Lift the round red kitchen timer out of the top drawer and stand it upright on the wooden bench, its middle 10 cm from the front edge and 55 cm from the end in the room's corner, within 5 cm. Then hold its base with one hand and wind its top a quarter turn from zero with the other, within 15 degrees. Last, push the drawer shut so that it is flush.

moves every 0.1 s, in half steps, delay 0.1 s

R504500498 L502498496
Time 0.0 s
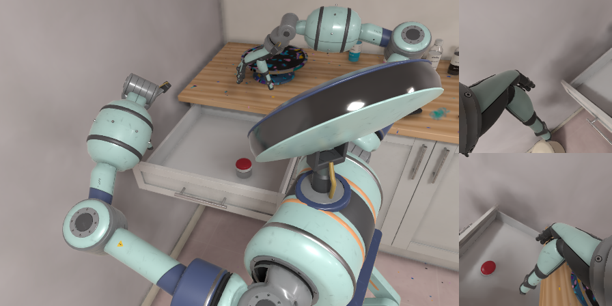C541 R511637493500600499414500551096t515488623i521606624m504606625r487607622e613596454 L421641428500600500586500450096t515512623i521394624m504394625r487393622e430624340

R502506494 L504498498
R498518488500498500500
R490540478500494500500
R482566466500490500500
R480584460502488500500e466504530
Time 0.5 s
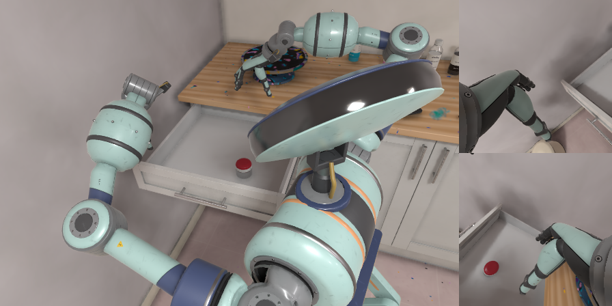C541 R508644490500600499413501549096t515488623i521606624m504606625r487607622e612597455 L421641428501600500586499450096t515512623i521394624m504394625r487393622e430624340

R478592460502488500500e460504534
R480596462500488500500e456510540
R482598466500486502500
R486600472500486502500
R490602478500488500500
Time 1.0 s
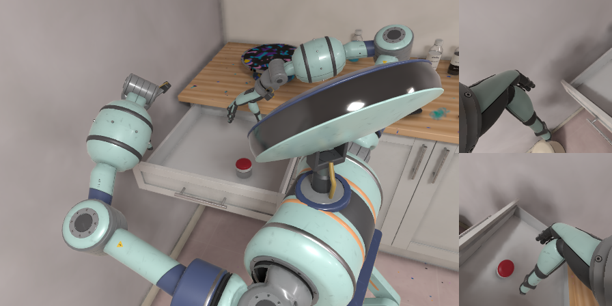C541 R501670480500600500407500538096t515488623i521606624m504606625r487607622e607599461 L421641428501600500586499450096t515512623i521394624m504394625r487393622e430624340

R494600482502488500500
R498596484502488500500e465574552
R502578490502490500500e472572542
R504552494502494502500
R506526496500496502500
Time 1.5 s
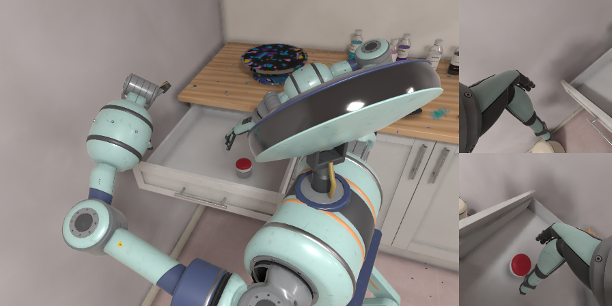C541 R499695476501600500404501528096t515488623i521606624m504606625r487607622e601612471 L421641428501600500586499450096t515512623i521394624m504394625r487393622e430624340

R508506498500498500500
hold
hold
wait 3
R508496496
hold
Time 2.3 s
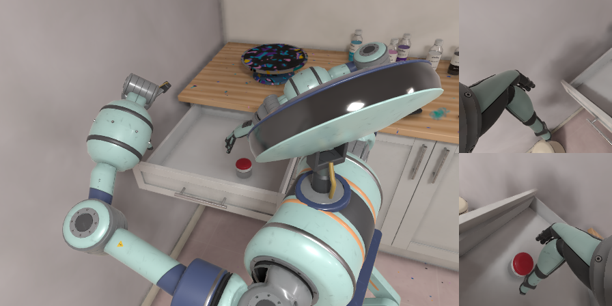C541 R499697476500600500404501527096t515488623i521606624m504606625r487607622e600615473 L421641428501600500586499450096t515512623i521394624m504394625r487393622e430624340

hold
R508500498
R508510496t500503501i500497501m500496500r500496500
R506526496t500507501i500493501m500493500r500493500
R508546496t500510501i500490501m500490500r500490500
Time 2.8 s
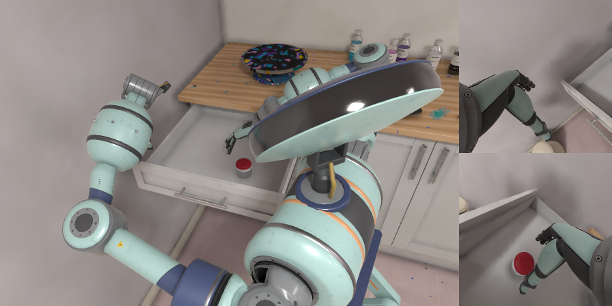C541 R499699476500600500404500527096t515489624i521604625m504604625r488604622e600616473 L421641428501600500586499450096t515512623i521394624m504394625r487393622e430624340

R510564496t500511500i500490500m500489500r500490500
R510568498t500510500i500490500m500489500r500490500
R510564500502502500500t500510500i500490500m500489500r500490500
R512550500t500511500i500490500m500490500r500489500
R514532498t500506500i500491500m500494500r500490500
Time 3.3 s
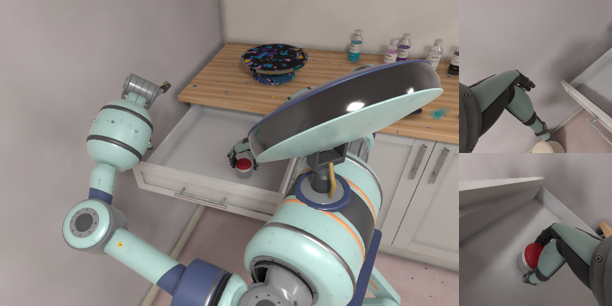C541 R498716476501600500404501527066t515506624i521587626m504587625r488588622e600634476 L421641428501600500586499450096t515512623i521394624m504394625r487393622e430624340

R516516498t500504500i500502500m500495500r500495500
Ri500499500m500499500r500496500
Rt500512499i500494499m500498499
Rt501520498i500488499m500495499
Rt501522497i500488499m500493499
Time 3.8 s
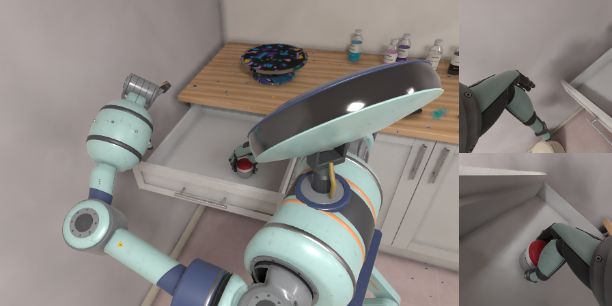C541 R499719476501600500404501527057t515511624i521583625m504583625r488579622e601640476 L421641428501600500586499450096t515512623i521394624m504394625r487393622e430624340

Rt501522497i499487499m500491499r500499500
Ri499486499r500497500
hold
R512496500
hold
R512494500
R512482500
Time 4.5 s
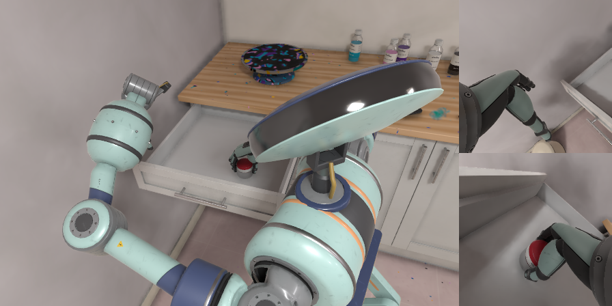C541 R499719476501600500404501527055t515512624i521582626m503582625r488576622e601640476 L421641428501600500586499450096t515512623i521394624m504394625r487393622e430624340

R512464500
R512436498500498502500
R510410498
R508394496
R506390498t501520497i499488499m501492499
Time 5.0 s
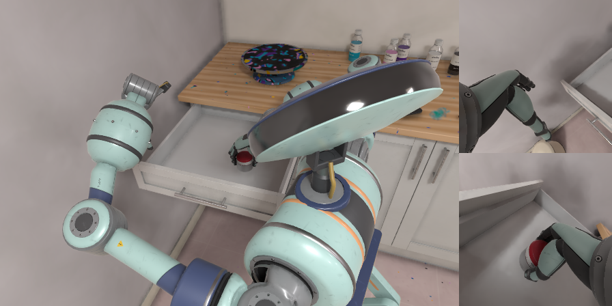C541 R499708476501600499404501527055t515512624i521582626m503582625r488576622e599623475 L421641428501600500586499450096t515512623i521394624m504394625r487393622e430624340

R510390506502496500500
R520396516
R534406532
R546418543
R561438557498498500500
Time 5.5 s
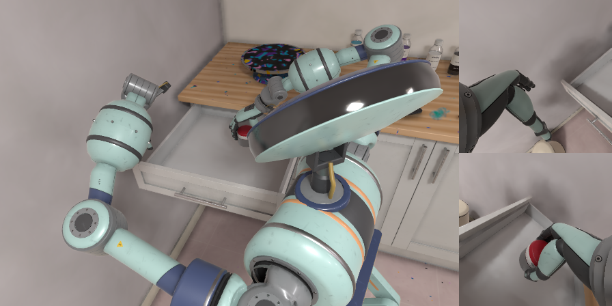C541 R503680480500600501403500526055t515512624i521582626m504583626r488576622e604599463 L420641428501600500586499450096t515512623i521394624m504394625r487393622e430624340

R569458567
R573478571
R575492573
R575498573502498498500
R577500575e502532516
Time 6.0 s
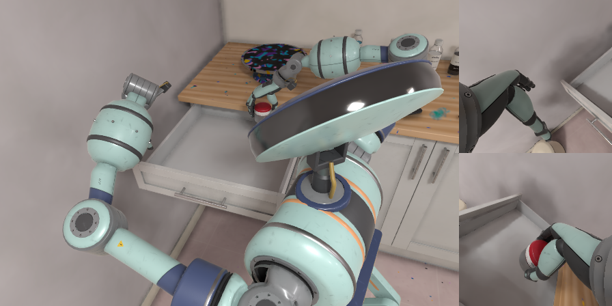C541 R520670498499600499403500525055t515512624i521582626m504583626r488576622e618605456 L421641428501600500586499450096t515512623i521394624m504394625r487393622e430624340

R577502575500498500500e496532520
R577504575500498500500e492532524
R575504575
R575500575502498498500
R573502573 L502500498
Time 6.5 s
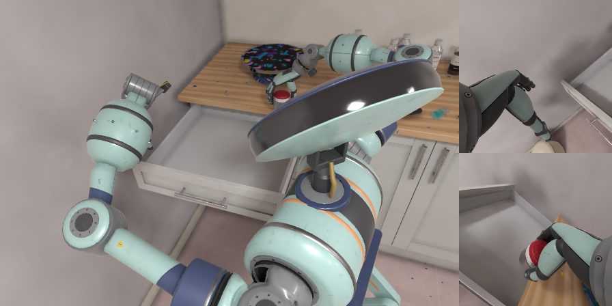C541 R540671520499600500403499524055t515512624i521582626m504583626r488576622e622612456 L421641428501600500586499450096t515512623i521394624m504394625r487393622e430624340

R573502573
R575504573500498498500
R571506571
R557524555
R540542538
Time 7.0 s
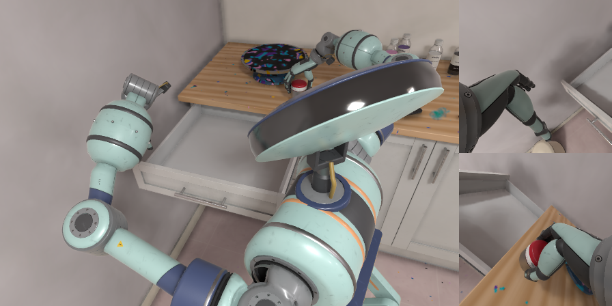C541 R559673540500600500402500522055t515512624i521582626m504583626r488576622e618621463 L420641428501600500586499450096t515512623i521394624m504394625r487393622e430624340

R522544520
R510534506
R504516496
R502502496
R502498496
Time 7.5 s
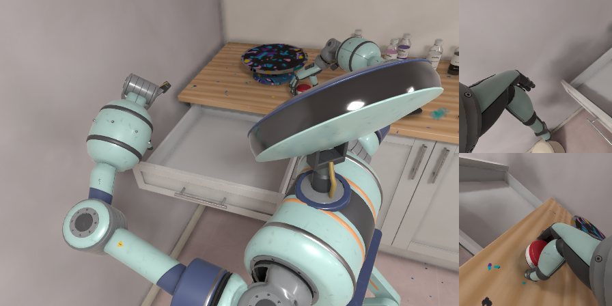C541 R564682546500600500402500522055t515512624i521582626m504583626r488576622e615626466 L420641429501600500586499450096t515512623i521394624m504394625r487393622e430624340

hold
hold
R502502498
R502506496
R502508496
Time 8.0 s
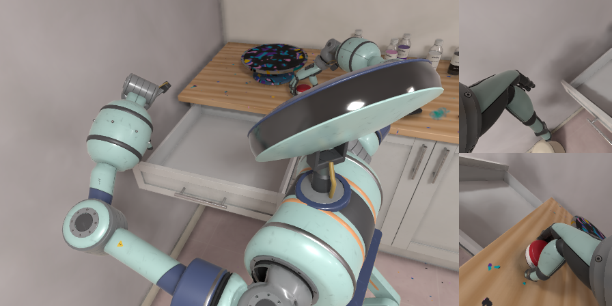C541 R564683546500600500402500522055t515512624i521582626m504583626r488576622e615626466 L420641428501600500586499450096t515512623i521394624m504394625r487393622e430624340

R502508496
R502508498
R502508498
R502498496
L502500498
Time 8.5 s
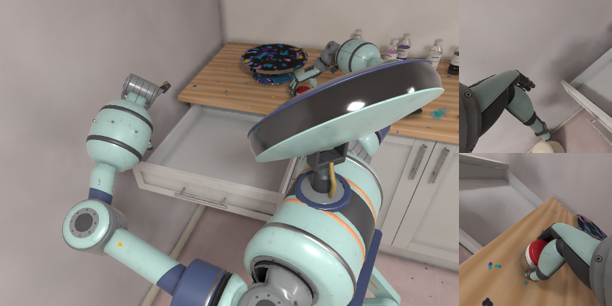C541 R564685546500600500403500522055t515512624i521582626m504583626r488576622e615626466 L420641428501600500586499450096t515512623i521394624m504394625r487393622e430624340

hold
hold
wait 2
R502502498t500514498i500491499m500494499
Rt500504500i500497500m500498500
Rt500499500i500501500m500501500
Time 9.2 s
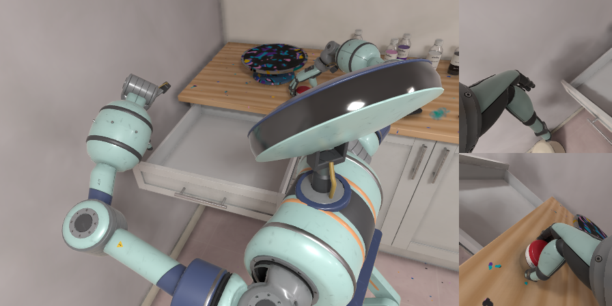C541 R564684546500600500403500522056t515512624i521582626m504583625r488576622e615626466 L420641428501600500586499450096t515512623i521394624m504394625r487393622e430624340

Rr500501500
Ri500501500m500501500r500502500
R504496498t500499500i500501500m500501500
R504484498t500497500i500504500m500504500r500504500
R504474498t500492500i500508500m500507500r500509500
R502468498t500494500i500506500m500505500r500512500
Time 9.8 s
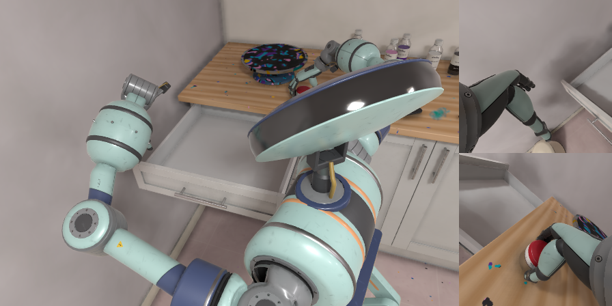C541 R564683546500600500403500522061t515509624i521585626m504585626r488578622e615626466 L420641428501600500586499450096t515512623i521394624m504394625r487393622e430624340

R502470498i500502500 L504498498
R502482498
R504494498
hold
hold
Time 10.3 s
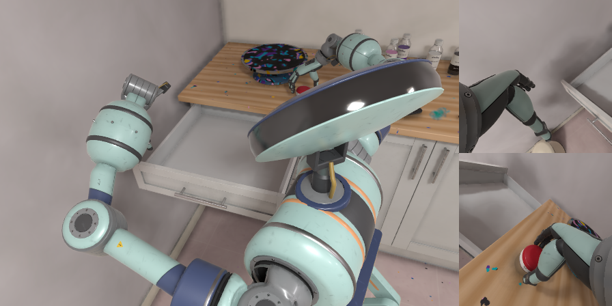C541 R564678546500600500402500522072t515503624i521590626m504590626r488590622e615625466 L420641428501600500586499450096t515512623i521394624m504394625r487393622e430624340

hold
R502500496
hold
R502500496
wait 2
Rt500504500i500498500m500497500r500497500 L506500500504500498500
Rt500507500i500494500m500493500r500493500 L510504504508500496500e498504498
Rt500510500i500491500m500490500r500490500 L518510510512502492500e496504494
Rt500505500i500490500m500495500r500495500 L524514516518502486500e494520496
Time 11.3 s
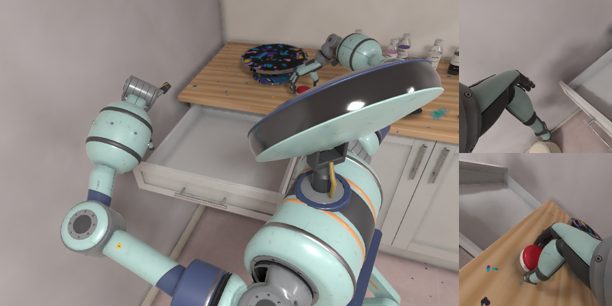C541 R564678546500600500402500522063t515508624i521586626m504585626r488585622e615625466 L422642429503600504586499450096t515512623i521394624m504394625r487393622e429624339

Rt500504500i500496500m500495500r500495500 L528520520522502484500e492540496
R502500496t500506500i500499500m500498500 L530522524526504482500e492548498
Rt501519498i499493499m501496499 L530522524526504482500
R502498496t502530495i499486498m501493498 L530524524526502482500
R502484496t502530494i499484498m501491498 L532524524526502482500
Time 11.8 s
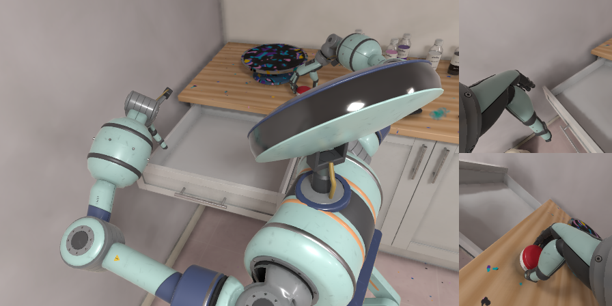C541 R564678546500600500402500522056t515512624i521583626m504583626r488579622e615625466 L429647437518595525585497447096t515512623i521394624m504394625r487393622e427632336

R498468492t502530493i499481497m500487497r500498500 L532524524526504482500
R480448480500498502500r500497500 L532522524526504482500
R458438464500496502500t502529494 L532522524526502482500
R435454449500494500500t502527495i500482498m501488498 L530524524526502482500
R421480437500492500500t501525495i500484498m501489498 L532524524528504482500
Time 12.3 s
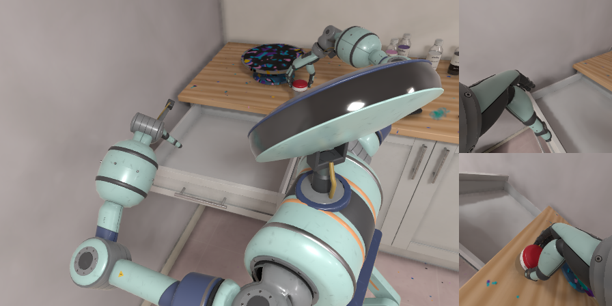C541 R557667541500600500402500520055t515513624i521583625m503582625r488576622e616623465 L438654445535582546583496444096t515512623i521394624m504394625r487393622e426647335

R413494433500490500500t501523496i500486498m501490498 L532524524526504482500
R413496433502490500500t501521497i499487499m501491499 L532526524526502482500
R413498433500490502500t501520497i499488499e476506520 L532524526526502482500
R415498433500492502500t501519497e468512528 L532524526526504482500
R415498433500492500500 L532524524526504482500
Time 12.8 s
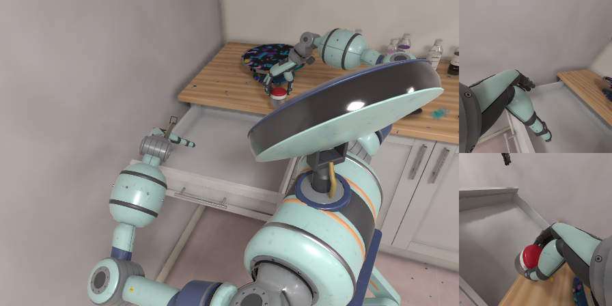C541 R533666524500600500401500512055t515513624i521583625m504582626r488576622e616620464 L446660453549561562580496441096t515512623i521394624m504394625r487393622e429663334

R413498433500490502500t501520497i499487499m500491498 L532528524526502480500
R415498433500490502500t501522497 L532526526526502482500e530558504
R417500433500490502500 L534526526526502482500
R417498435500492502500t501523496i499486498m501490498 L534526526526502482500
R417498435500492500500 L534526526526504482500
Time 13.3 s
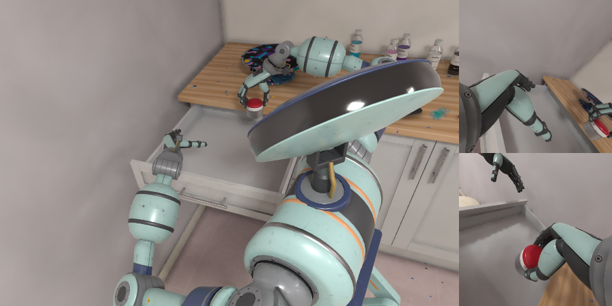C541 R509666506500600500400500503055t515513624i521583625m503582626r488576622e609626470 L455667460559535573578497438096t515512623i521394624m504394625r487393622e437680334

R415498435500492502500t501524496 L534526528526504482500
R415498437500492502500 L532526528526502482500
R417496437500490502500 L532524524524502484500
R423496439500490502500e380564523 L530520520522502486500
R443496453 L524514514516502488500
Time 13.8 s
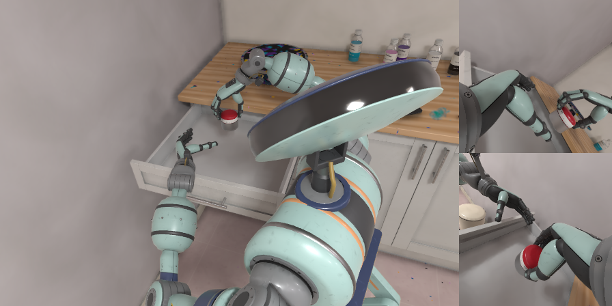C541 R485666489500600500400500495055t515512624i521582625m504582626r488576622e587650481 L463673468565508576576500435096t515512623i521394624m504394625r487393622e450695337

R466498470500496502500 L516508508510502494500
R486498486 L510502502504500498500
hold
hold
hold
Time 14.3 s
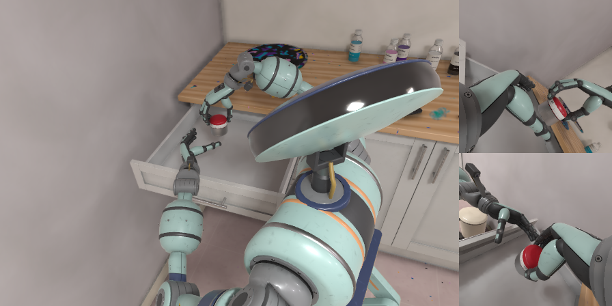C541 R478666484500600500400500492055t515512624i521582625m504582626r488576622e576654483 L465674470565500576576500435096t515512623i521394624m504394625r487393622e455698339

L506498498
hold
L508498498
R506498500 L510496496
L510496496
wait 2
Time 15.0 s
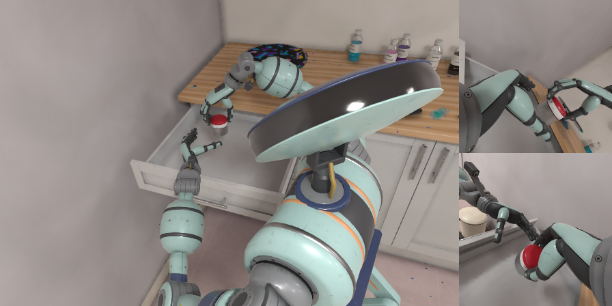C541 R478666484500600500400499492055t515512624i521582625m504582626r488576622e576654482 L466674470565500576576500435096t515512623i521394624m504394625r487393622e456699339

hold
L512500508t500497501i500503501m500503500r500504500e486478512
L520500518t500494501i500507501m500507500r500507500e490474520
L530500530t500491501i500509501m500510500r500510500e496472532
R504498500 L538502538t500489500i500510500m500511500r500510500e502472540
L540502540t500489500i500510500m500511500r500510500e506472542
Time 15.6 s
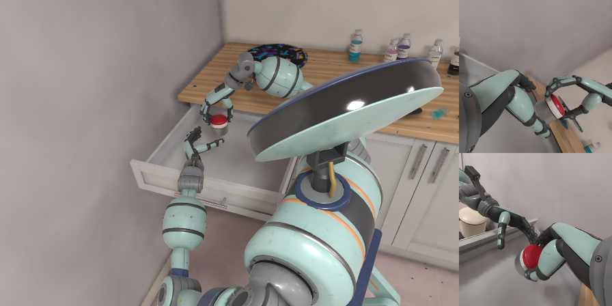C541 R478666484500600500400499492055t515512624i521582625m504582626r488576622e577654482 L469675474565500576576500435089t515506624i521402626m504401625r488400622e457697342

L538500536t500489500i500510500m500511500r500510500e508472540
L530498528t500490500i500510500m500511500r500511500
L524498518t500489500i500510500m500510500r500511500
L514498508t500497500i500501500m500499500r500504500
Lt500489500i500504500m500500499
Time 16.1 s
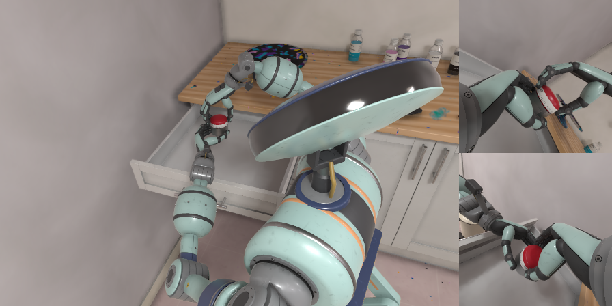C541 R478666484500600499400500492055t515512624i521582625m504582626r488576622e577654482 L477675483565500576576500435059t515490624i521416626m504416625r488418622e461694351

R502498498502500500500 L506498498t501478497i500511499m500504499
Rt500523496i500487499m500491498 Lt502473495i499516499m500507499
R504498498500500500500 Lm500508499
Lt503472494i499521497m500513498r500503500
Lr500505500
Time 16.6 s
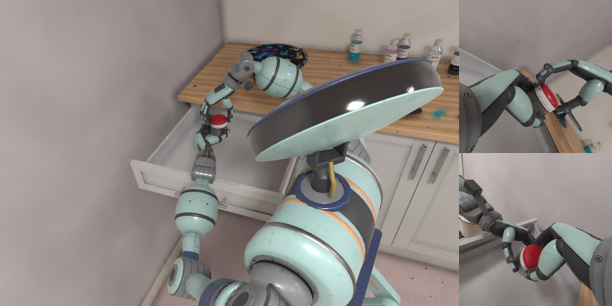C541 R478666484500600500400500492055t515513624i521583625m503582626r488576622e576654482 L477675484565500576576500435055t515485624i521415626m504415625r488418622e462694351

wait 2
Li500519498m500510499
Lt502473495i500518498
L504498496t502474495i500517498
L502498496t502475495
Lt502476495m501509498
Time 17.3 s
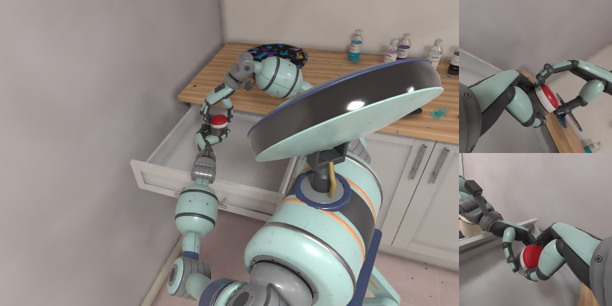C541 R478666484500600500400500492055t515513624i522583625m503582626r488576622e576654482 L477675484565500576576500435055t515486625i521417625m504417625r488423622e462694351

Li500516498
Lt502477496
Lt502476496m500509499
R504498500500504500500
R504498500500510500500
R504498500500522500500
R504498500500536500500
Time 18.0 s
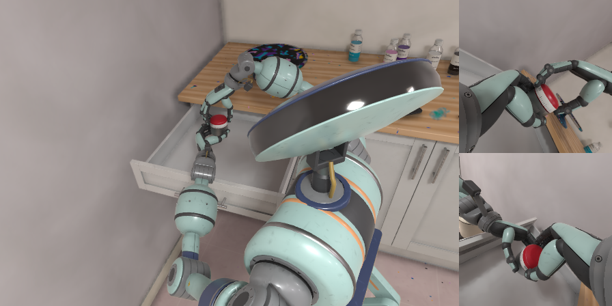C541 R478666484500600500400500496055t515513624i522583625m503582626r488576622e577654482 L477675484565500576576500435055t515487625i521417625m504417625r488423622e462694351

R504496500500550500500
R504496498500562500500
R504498498500570500500
R504498498500576500500
R502498498500582500500
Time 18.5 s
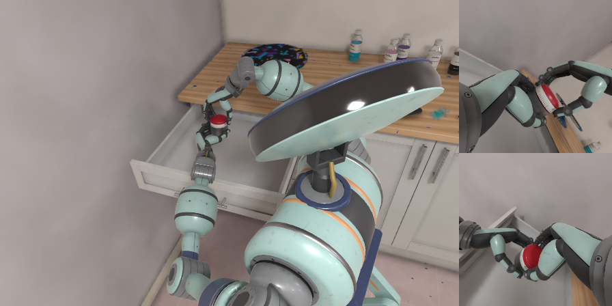C541 R478666484500600499410500543055t515513624i522583625m503582626r488576622e576653483 L477675484565500576576500435055t515487625i521417625m504417625r488423622e462694351

R502498498500582500500
R502498498500578500500e422500503
R502498498500572500500e436476505
R504496498502562500500e448450505
R504496498502552500500e462428504
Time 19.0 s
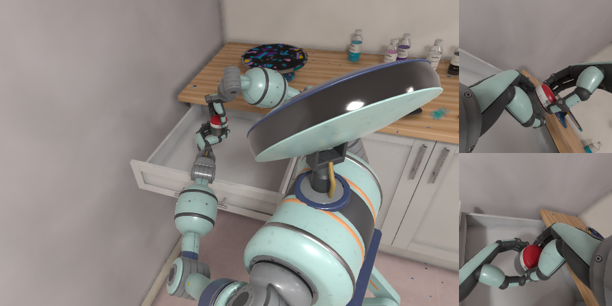C541 R478666484500600499462501592055t515513624i522583625m503582626r488576622e561652484 L477675484565500576576500435055t514487624i522417625m504417625r488423622e462694351

R504496498500544500500e472424504
R504496500500532500500e476446500 L504500496t504476495i499515498e490490506
R504496500500518500500t502523496i498486498m501490498e478468498 Le484484504
R504498500500508500500
Lt504475495i499516498
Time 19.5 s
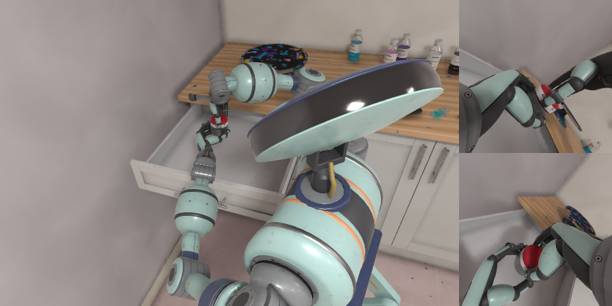C541 R478666484500600500497500600055t515512624i522582625m504582626r488576622e557636485 L477675484565500576576501435055t515487624i521417625m504417626r488423622e461693351

hold
hold
Lt503484498i499510499m500506499
L500500494t501496500i500502500m500501500
Lt500501500i500499500m500499500
Lr500499500
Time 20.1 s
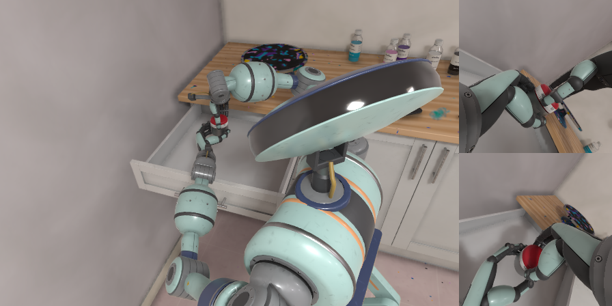C541 R478666484500600500498500600055t516512624i522582625m504581625r488576622e557636484 L477675484565500576576501435056t515488624i521417625m504416626r488423622e461693351

L502500494i500499500m500499500r500498500
R504498498 L500500492t500500499e478480500
R512496504e500494500 L496500486t500503500i500497500m500497500r500496500e470480494
R526496514e518484500 L488498476t500508500i500493500m500493499r500490500e464482486
R548496529e544482500 L470496456t500511500i500491500m500491499r500486500e452486465
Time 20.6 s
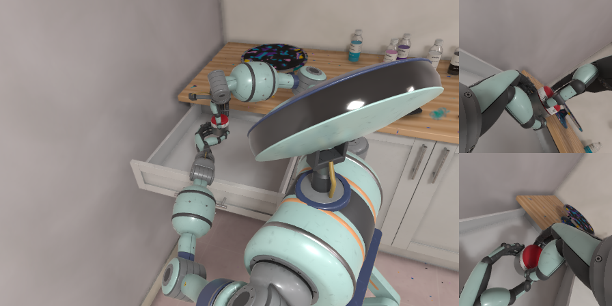C541 R479666485500600500498500600055t516512624i521582625m504581625r488576622e558635485 L476675482565500576576500435061t515490624i521414625m504414626r488420622e458692350

R568496543e562490497 L453496435t500511500i500490500m500490500r500486500
R581498553t500524496i499487499m501492498e574504495 L443492421t501510500i499492500m500490500r500488500
R585498557 L443488415498498500500t501509500i499493500m500490500r500491500
R585496559 L445478413496492502500t500509499i500495500m500492500r500492500
R587498557 L451478411494488502500i500495499r500493500
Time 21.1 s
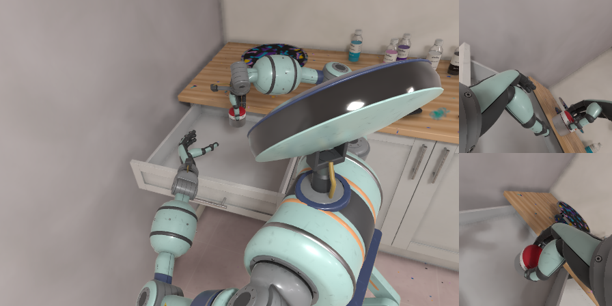C541 R497666497500600500498500600055t515512624i522582625m504582625r488576622e580634483 L462673465564501577577500436093t515507624i521399625m504398625r487400622e445692333

R587496557 L455470411494488504500
R587498559 L455468411492488504500e459478424
R585498559 L455468413492488502500e461472424
R585496559 L455466411492486502500e465470424
R587496557 L455466411494486504500e469466422
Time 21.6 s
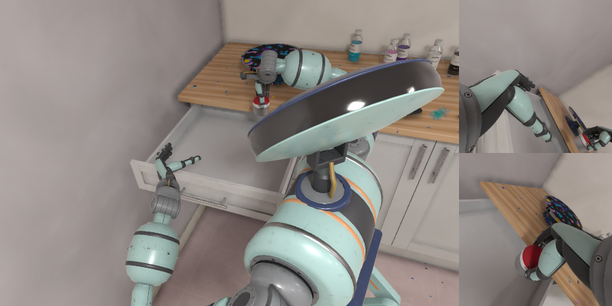C541 R519666514500600499497501600055t515512624i522582625m504582625r488576622e603637475 L448666441554508584584498446096t515513623i521394624m504394625r487393622e436691311

R587498557 L455468411494488504500
R587496559 L455468411492488504500
R585498557 L455468411492488504500
R585498557 L455466413494486502500
R585498557 L455468413494486502500e491446418
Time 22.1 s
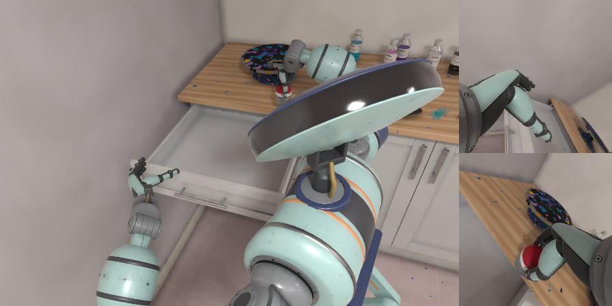C541 R542666530500600499497501600055t515512624i522582625m504582625r488576622e617639466 L434658417542516589591498458096t515513623i521394624m504394625r487393622e431682287

R583502555 L453468411492488504500e495438416
R577510551 L453466411492488504500e503442418
R558526539 L455468411492486502500e509440422
R536542524 L455468411492486504500
R518542510 L453466411494486504500
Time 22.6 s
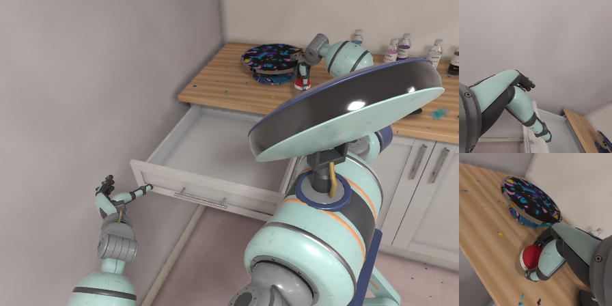C541 R562669545500600499498501600055t514512624i522582625m504582625r488576622e622640461 L421650393530523593595497470096t515513623i521394624m504394625r487393622e432666263

R508530502 L453468411494486504500
R502514498 L453468411492486504500
L453468411492486502500
R502498498t502524496i498486498m501491498 L457468414494488502500
L459472420494488504500
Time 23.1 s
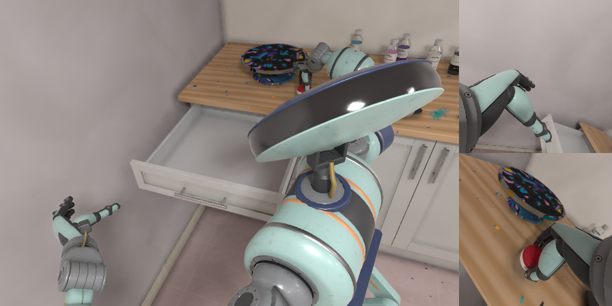C541 R564676546500600500498500600055t514512624i522582625m504582625r488576622e624640460 L407641369516530594599499483096t515513623i521394624m504394625r487393622e442649241

L469478440494490502500
L484486462
L494494482
L498498494500498502500
L502500498
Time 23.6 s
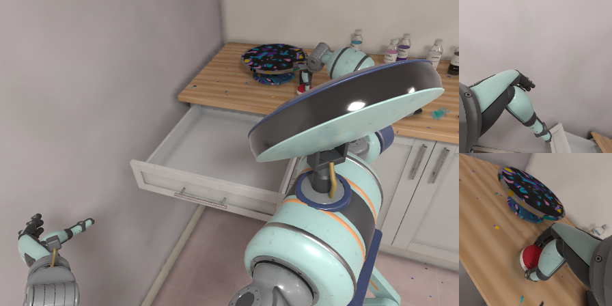C541 R565677546500600500498500600055t515512624i521582625m504582625r488576622e624640460 L399636355510534593599499490096t515513623i521394624m504394625r487393622e451640232

hold
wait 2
L502500498
R500496498
hold
hold
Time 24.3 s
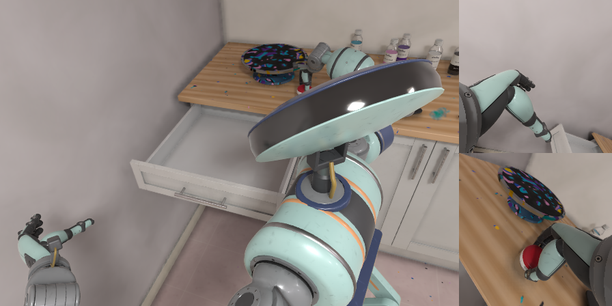C541 R564676546500600500498500600055t515512624i521582625m504582625r488576622e624640460 L399637356509534594600500490096t515513623i521394624m504394625r487393622e451640232

hold
R502500498
R502504498
R504508498e482506514
R504508498
R502508498
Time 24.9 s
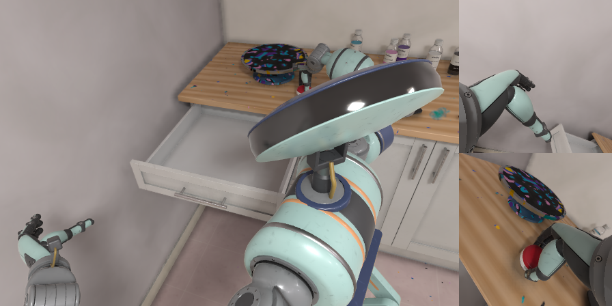C541 R564678546500600500498500600055t515512624i521582625m504582625r488576622e624641460 L399637356509534594600500490096t515513623i521394624m504394625r487393622e451640232

R502508498
R502498498 L504500498
hold
R502498500
hold
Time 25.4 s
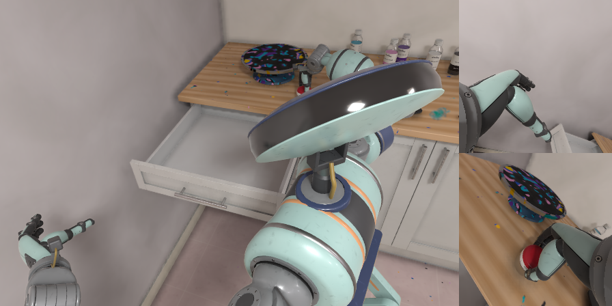C541 R564678546500600500498500600055t515512624i521582625m504582625r488576622e624641460 L399637356509534594600500490096t515513623i521394624m504394625r487393622e451640232

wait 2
R502500500t501517498i499490499m501493499
Rt500505500i500497500m500498500
R502500498t500499500i500501500m500501500
Rr500501500
Ri500501500m500501500r500502500
R502496498t500499500i500501500m500501500
R502484498t500497500i500503500m500503500r500504500
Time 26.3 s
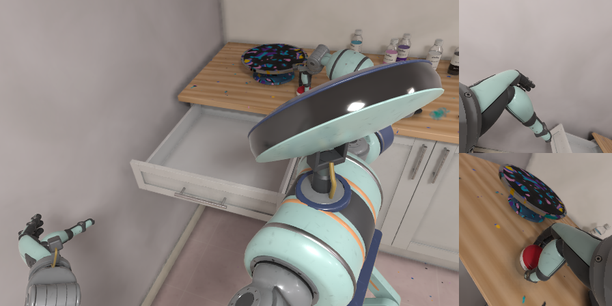C541 R564678546500600500498500600059t515510624i521584625m503584625r488577622e624641460 L399637356509534594600500490096t515513623i521394624m504394625r487393622e451640232

R502466498t500492500i500507500m500507500r500509500
R496442490t500491500i500509500m501509500r500515500
R484430478t500493500r500513500
R461454454i500502500
R439486433500498500500
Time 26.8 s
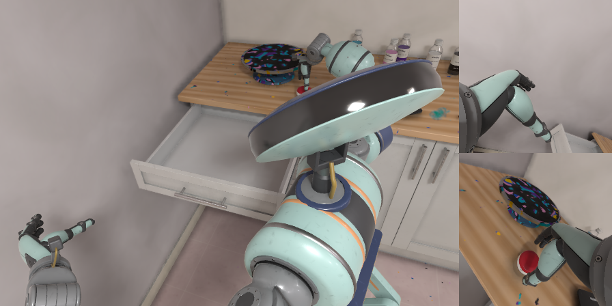C541 R561666543500600500498500600078t515501624i521594625m504593625r488593622e622640461 L399637356509534594600500490096t515513623i521394624m504394625r487393622e451640232

R431504423
R431510421500498500500e474498524
R429512421e466500532
R429510421500496500500e460498536
R429508421e454492539 L502498498
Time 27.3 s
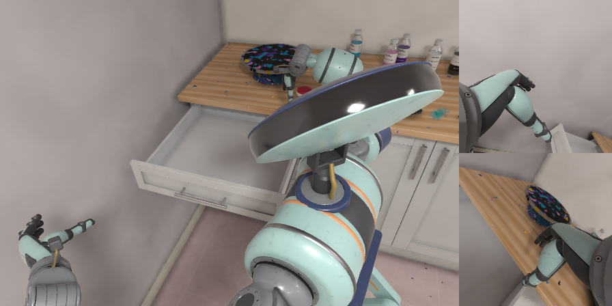C541 R542668522500600501496499600079t515500624i521593625m504594625r488594622e621640463 L399637356509534594600500490096t515513623i521394624m504394625r487393622e451641232

R431508421498498502500e444492543
R429510421498498502500
R429510421
R429510421498496500500
R429510421
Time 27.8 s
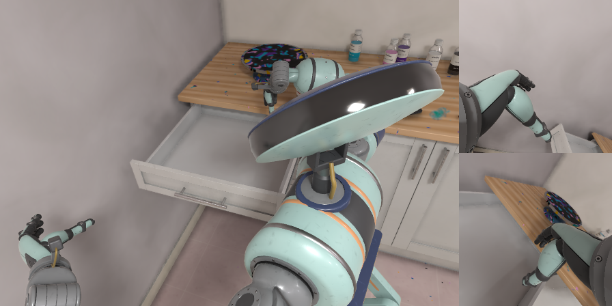C541 R522671501500600500494500600079t515500624i521593625m504594625r488594622e610638471 L399637356509534594600500490096t515513623i521394624m504394625r487393622e451641232

R429508423500498500500
R429508421500498500500
R429510421e384490539
R431510421498498500500e378488531
R431508421500496500500e372494523
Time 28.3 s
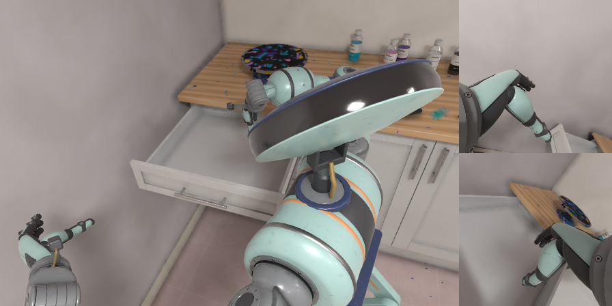C541 R503674479500600500492500600079t515500624i521593625m504594625r488594622e587637482 L399637356509534594600500490096t515513623i521394624m504394625r487393622e451640232

R429510419e368492515
R429508421498498502500e370472501
R429508419498498502500e374456491
R429508419e372444477
R429508419500496500500e378438467
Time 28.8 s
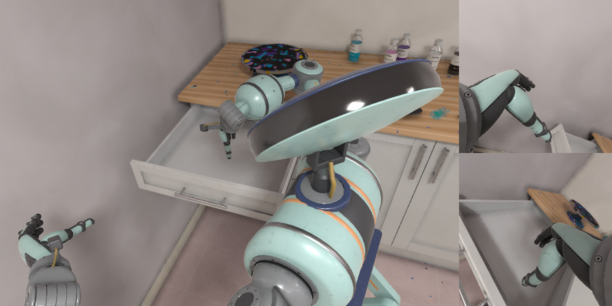C541 R483677458500600500489500599079t515500624i521593625m504594625r488594622e555630484 L399637356509534594600500490096t515513623i521394624m504394625r487393622e451640232

R429508419e383436455
R431508419e387436443
R431508419498498500500e393436431
R429508419e399456429
R431516421500496502500e403492433
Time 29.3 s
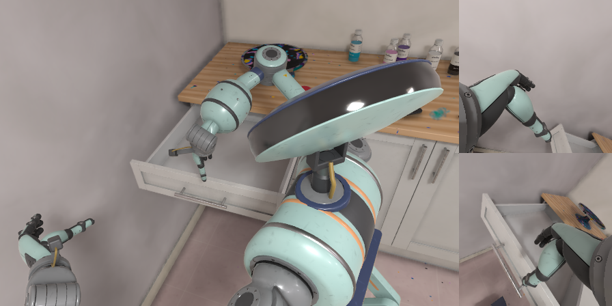C541 R463679437501600500488500599079t515500624i521593625m504594625r488594622e525610470 L399637356509534594600500490096t515513623i521394624m504394625r487393622e451640232

R433526423e407518437
R439542431e415536441
R445560437498498500500e423550447
R457578450e435560455
R470590466e452578473
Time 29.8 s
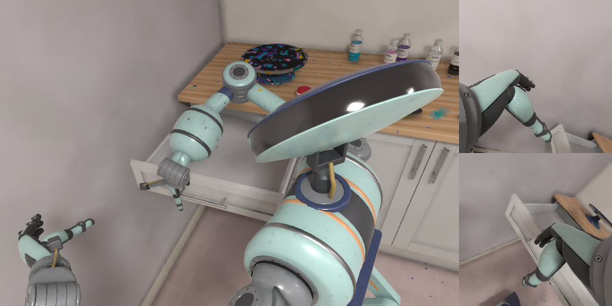C541 R446691418501600500486500599079t515500624i521593625m504594625r488594622e501613453 L399637356509534594600500490096t515513623i521394624m504394625r487393622e451640232

R484600482
R494602494
R502598502
R504592504
R504566502
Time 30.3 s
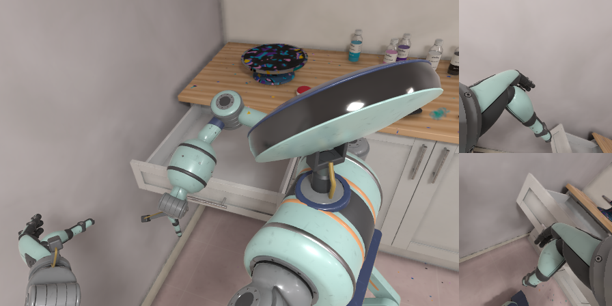C541 R442718415501600500486500599079t515500624i521593625m504594625r488594622e492632447 L399637356509534594600500490096t515513623i521394624m504394625r487393622e451640232

R504540502
R504518502
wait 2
R502498498
R502498500
R508498510
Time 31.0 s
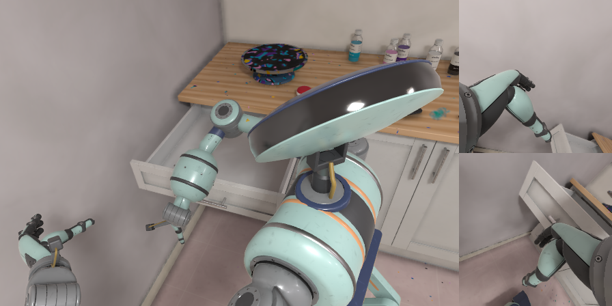C541 R443727416500600500485500599079t515500624i521593625m504594625r488594622e492639447 L399637356509534594600500490096t515513623i521394624m504394625r487393622e451640232

R512498522
R514498528
R514498530
R516498536
R521498548
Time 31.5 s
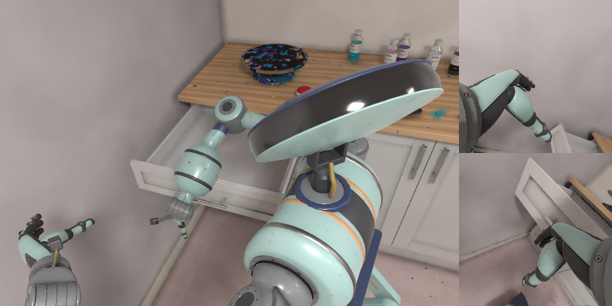C541 R445727421500600500485500599079t515500624i521593625m504594625r488594622e495639452 L399637356509534594600500490096t515513623i521394624m504394625r487393622e451640232

R529500570
R537500586r499502499
R541500598r499503499e563490557
R543498602e565488553
R543498602e569490549 Le480516518
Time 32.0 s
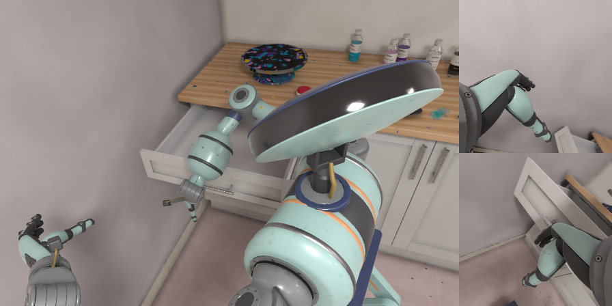C541 R452727440500600500485500599079t515500624i521593625m504594625r488593622e508636465 L399637356509534594600500490096t515513623i521394624m504394625r487393622e451641232

R541498602e573506547
R543500602e583526547
R543498602e578512539
R545500601e570508529
R541496602e570520525
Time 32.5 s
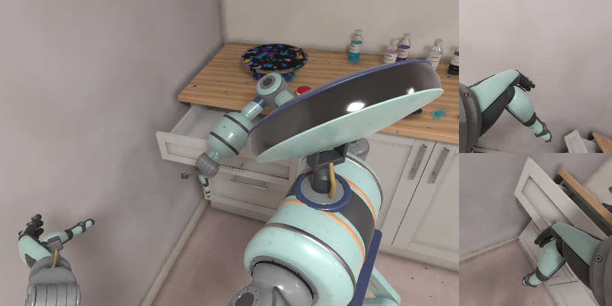C541 R463727468500600499485501599079t515500624i521593625m504594625r487594621e530636478 L399637356509534593600500490096t515513623i521394624m504394625r487393622e451640232

R543500600502500500500
R543500600
R541500598
R539498592
R537498584
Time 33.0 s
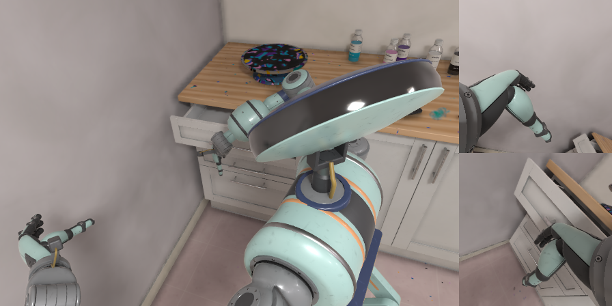C541 R474727495500600500485500599079t515500624i521593625m504594625r487595621e552638484 L399637356509534594600500490096t515513623i521394624m504394625r487393622e451640232

R535498580r500499500
R531498572
R527498562
R525498554
R521498546
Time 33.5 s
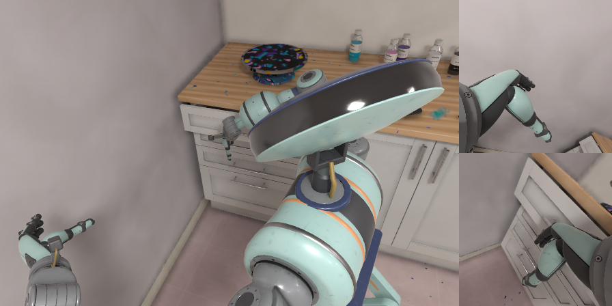C541 R482727516500600500485500599079t515500624i521593625m504594625r487594621e562639485 L399637356509534594600500490096t515513623i521394624m504394625r487393622e451640232

R518498538
R516498532
R512498524
R510498516
R506498506
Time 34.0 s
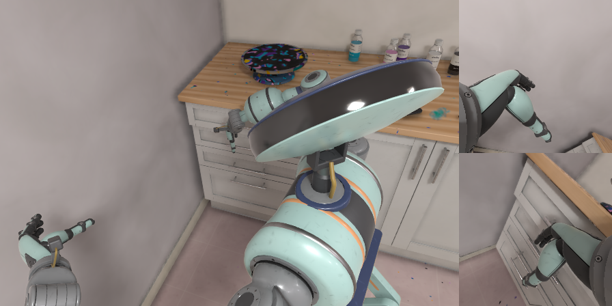C541 R486727527500600500485500599079t515500624i521593625m504594625r487594621e565640485 L399637356509534594600500490096t515513623i521394624m504394625r487393622e451640232

hold
hold
hold
R504498502
R506498506
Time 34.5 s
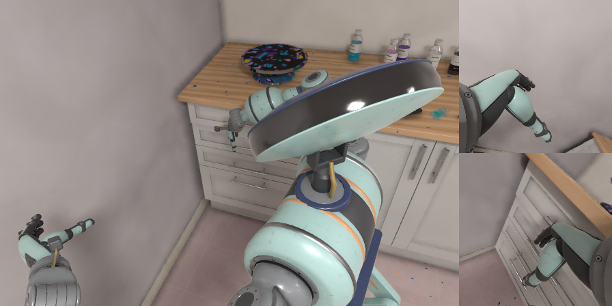C541 R487727528500600500485500599079t515500624i521593625m504594625r487594621e566640485 L399637356509534594600500490096t515513623i521394624m504394625r487393622e451640232

R508498510
R508498510
R506498508
R506498508
R506498510
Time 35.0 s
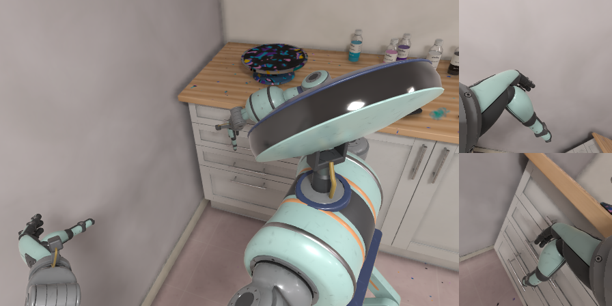C541 R488727530500600500485500599079t515500624i521593625m504594625r487594621e566640485 L399637356509534594600500490096t515513623i521394624m504394625r487393622e451640232

R508498510
R508498508
R508498510
R508498512
R510500516r499504500
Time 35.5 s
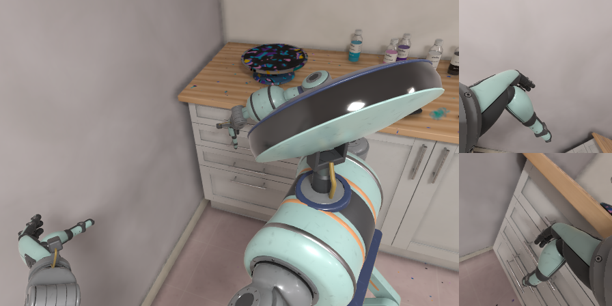C541 R489727533500600500485500599079t515500624i521593625m504594625r488591622e566641485 L399637355509534594600500490096t515513623i521394624m504394625r487393622e451640232

R512500518r499506499
R504500498r499509498 L504500502
hold
Rr498508498
Rr498506499
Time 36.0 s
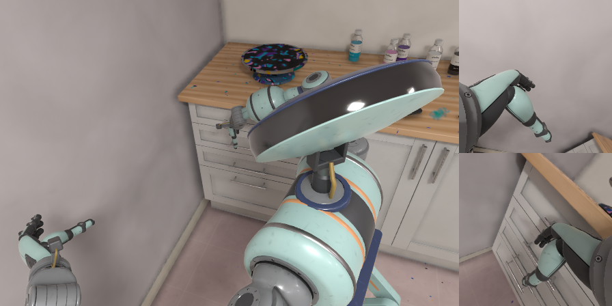C541 R488727533500600501485499599079t515500624i521593625m504593625r488593622e566641485 L399637356509534594600500490096t515513623i521394624m504394625r487393622e451640232

R506500502
hold
R506498500t500498500i500502500m500502500r499507499 L504498500
R502498490t500494500i500506500m500506500r499510498
R496494476t500491500i500508500m500509500r499511498
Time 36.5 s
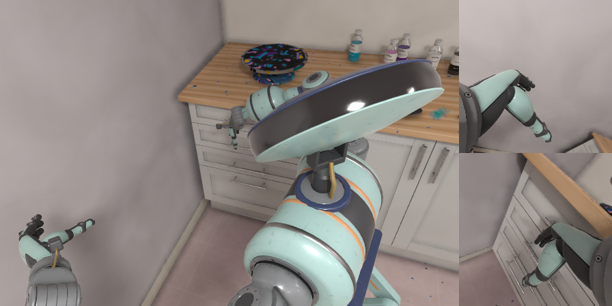C541 R488727532500600501485499599081t515499624i521595625m504595625r487598621e566641485 L399637356509534594600500490096t515513623i521394624m504394625r487393622e451640232

R485488450t501490499i500509499m500510500r499512499
R477484432m500507500r501503501
R473484426t500497499i500503499e462498500
R475488432r501496501e458496500
R483492450e460496500
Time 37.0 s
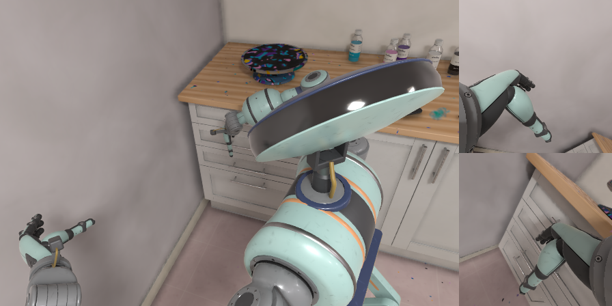C541 R483724517500600500485500599096t515488623i521605625m504606625r487608621e565640485 L399637356509534594600500490096t515513623i521394624m504394625r487393622e451640232

R492494470
hold
R502498496
hold
hold
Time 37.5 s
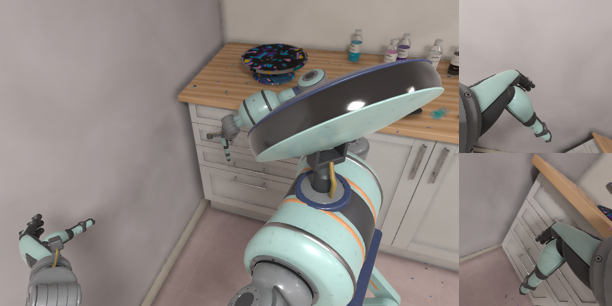C541 R481723512500600500485500599096t515488623i521604625m504606625r487607621e563639485 L399637356509534594600500490096t515513623i521394624m504394625r487393622e451640232

R502498498
hold
hold
hold
hold
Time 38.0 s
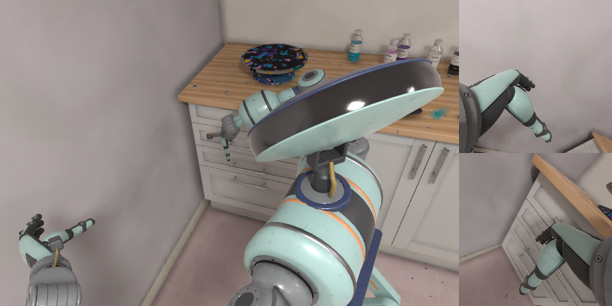C541 R481723512500600500485500599096t515488623i521604625m504606625r487607621e563639485 L399637356509534594600500490096t515513623i521394624m504394625r487393622e451640232

done
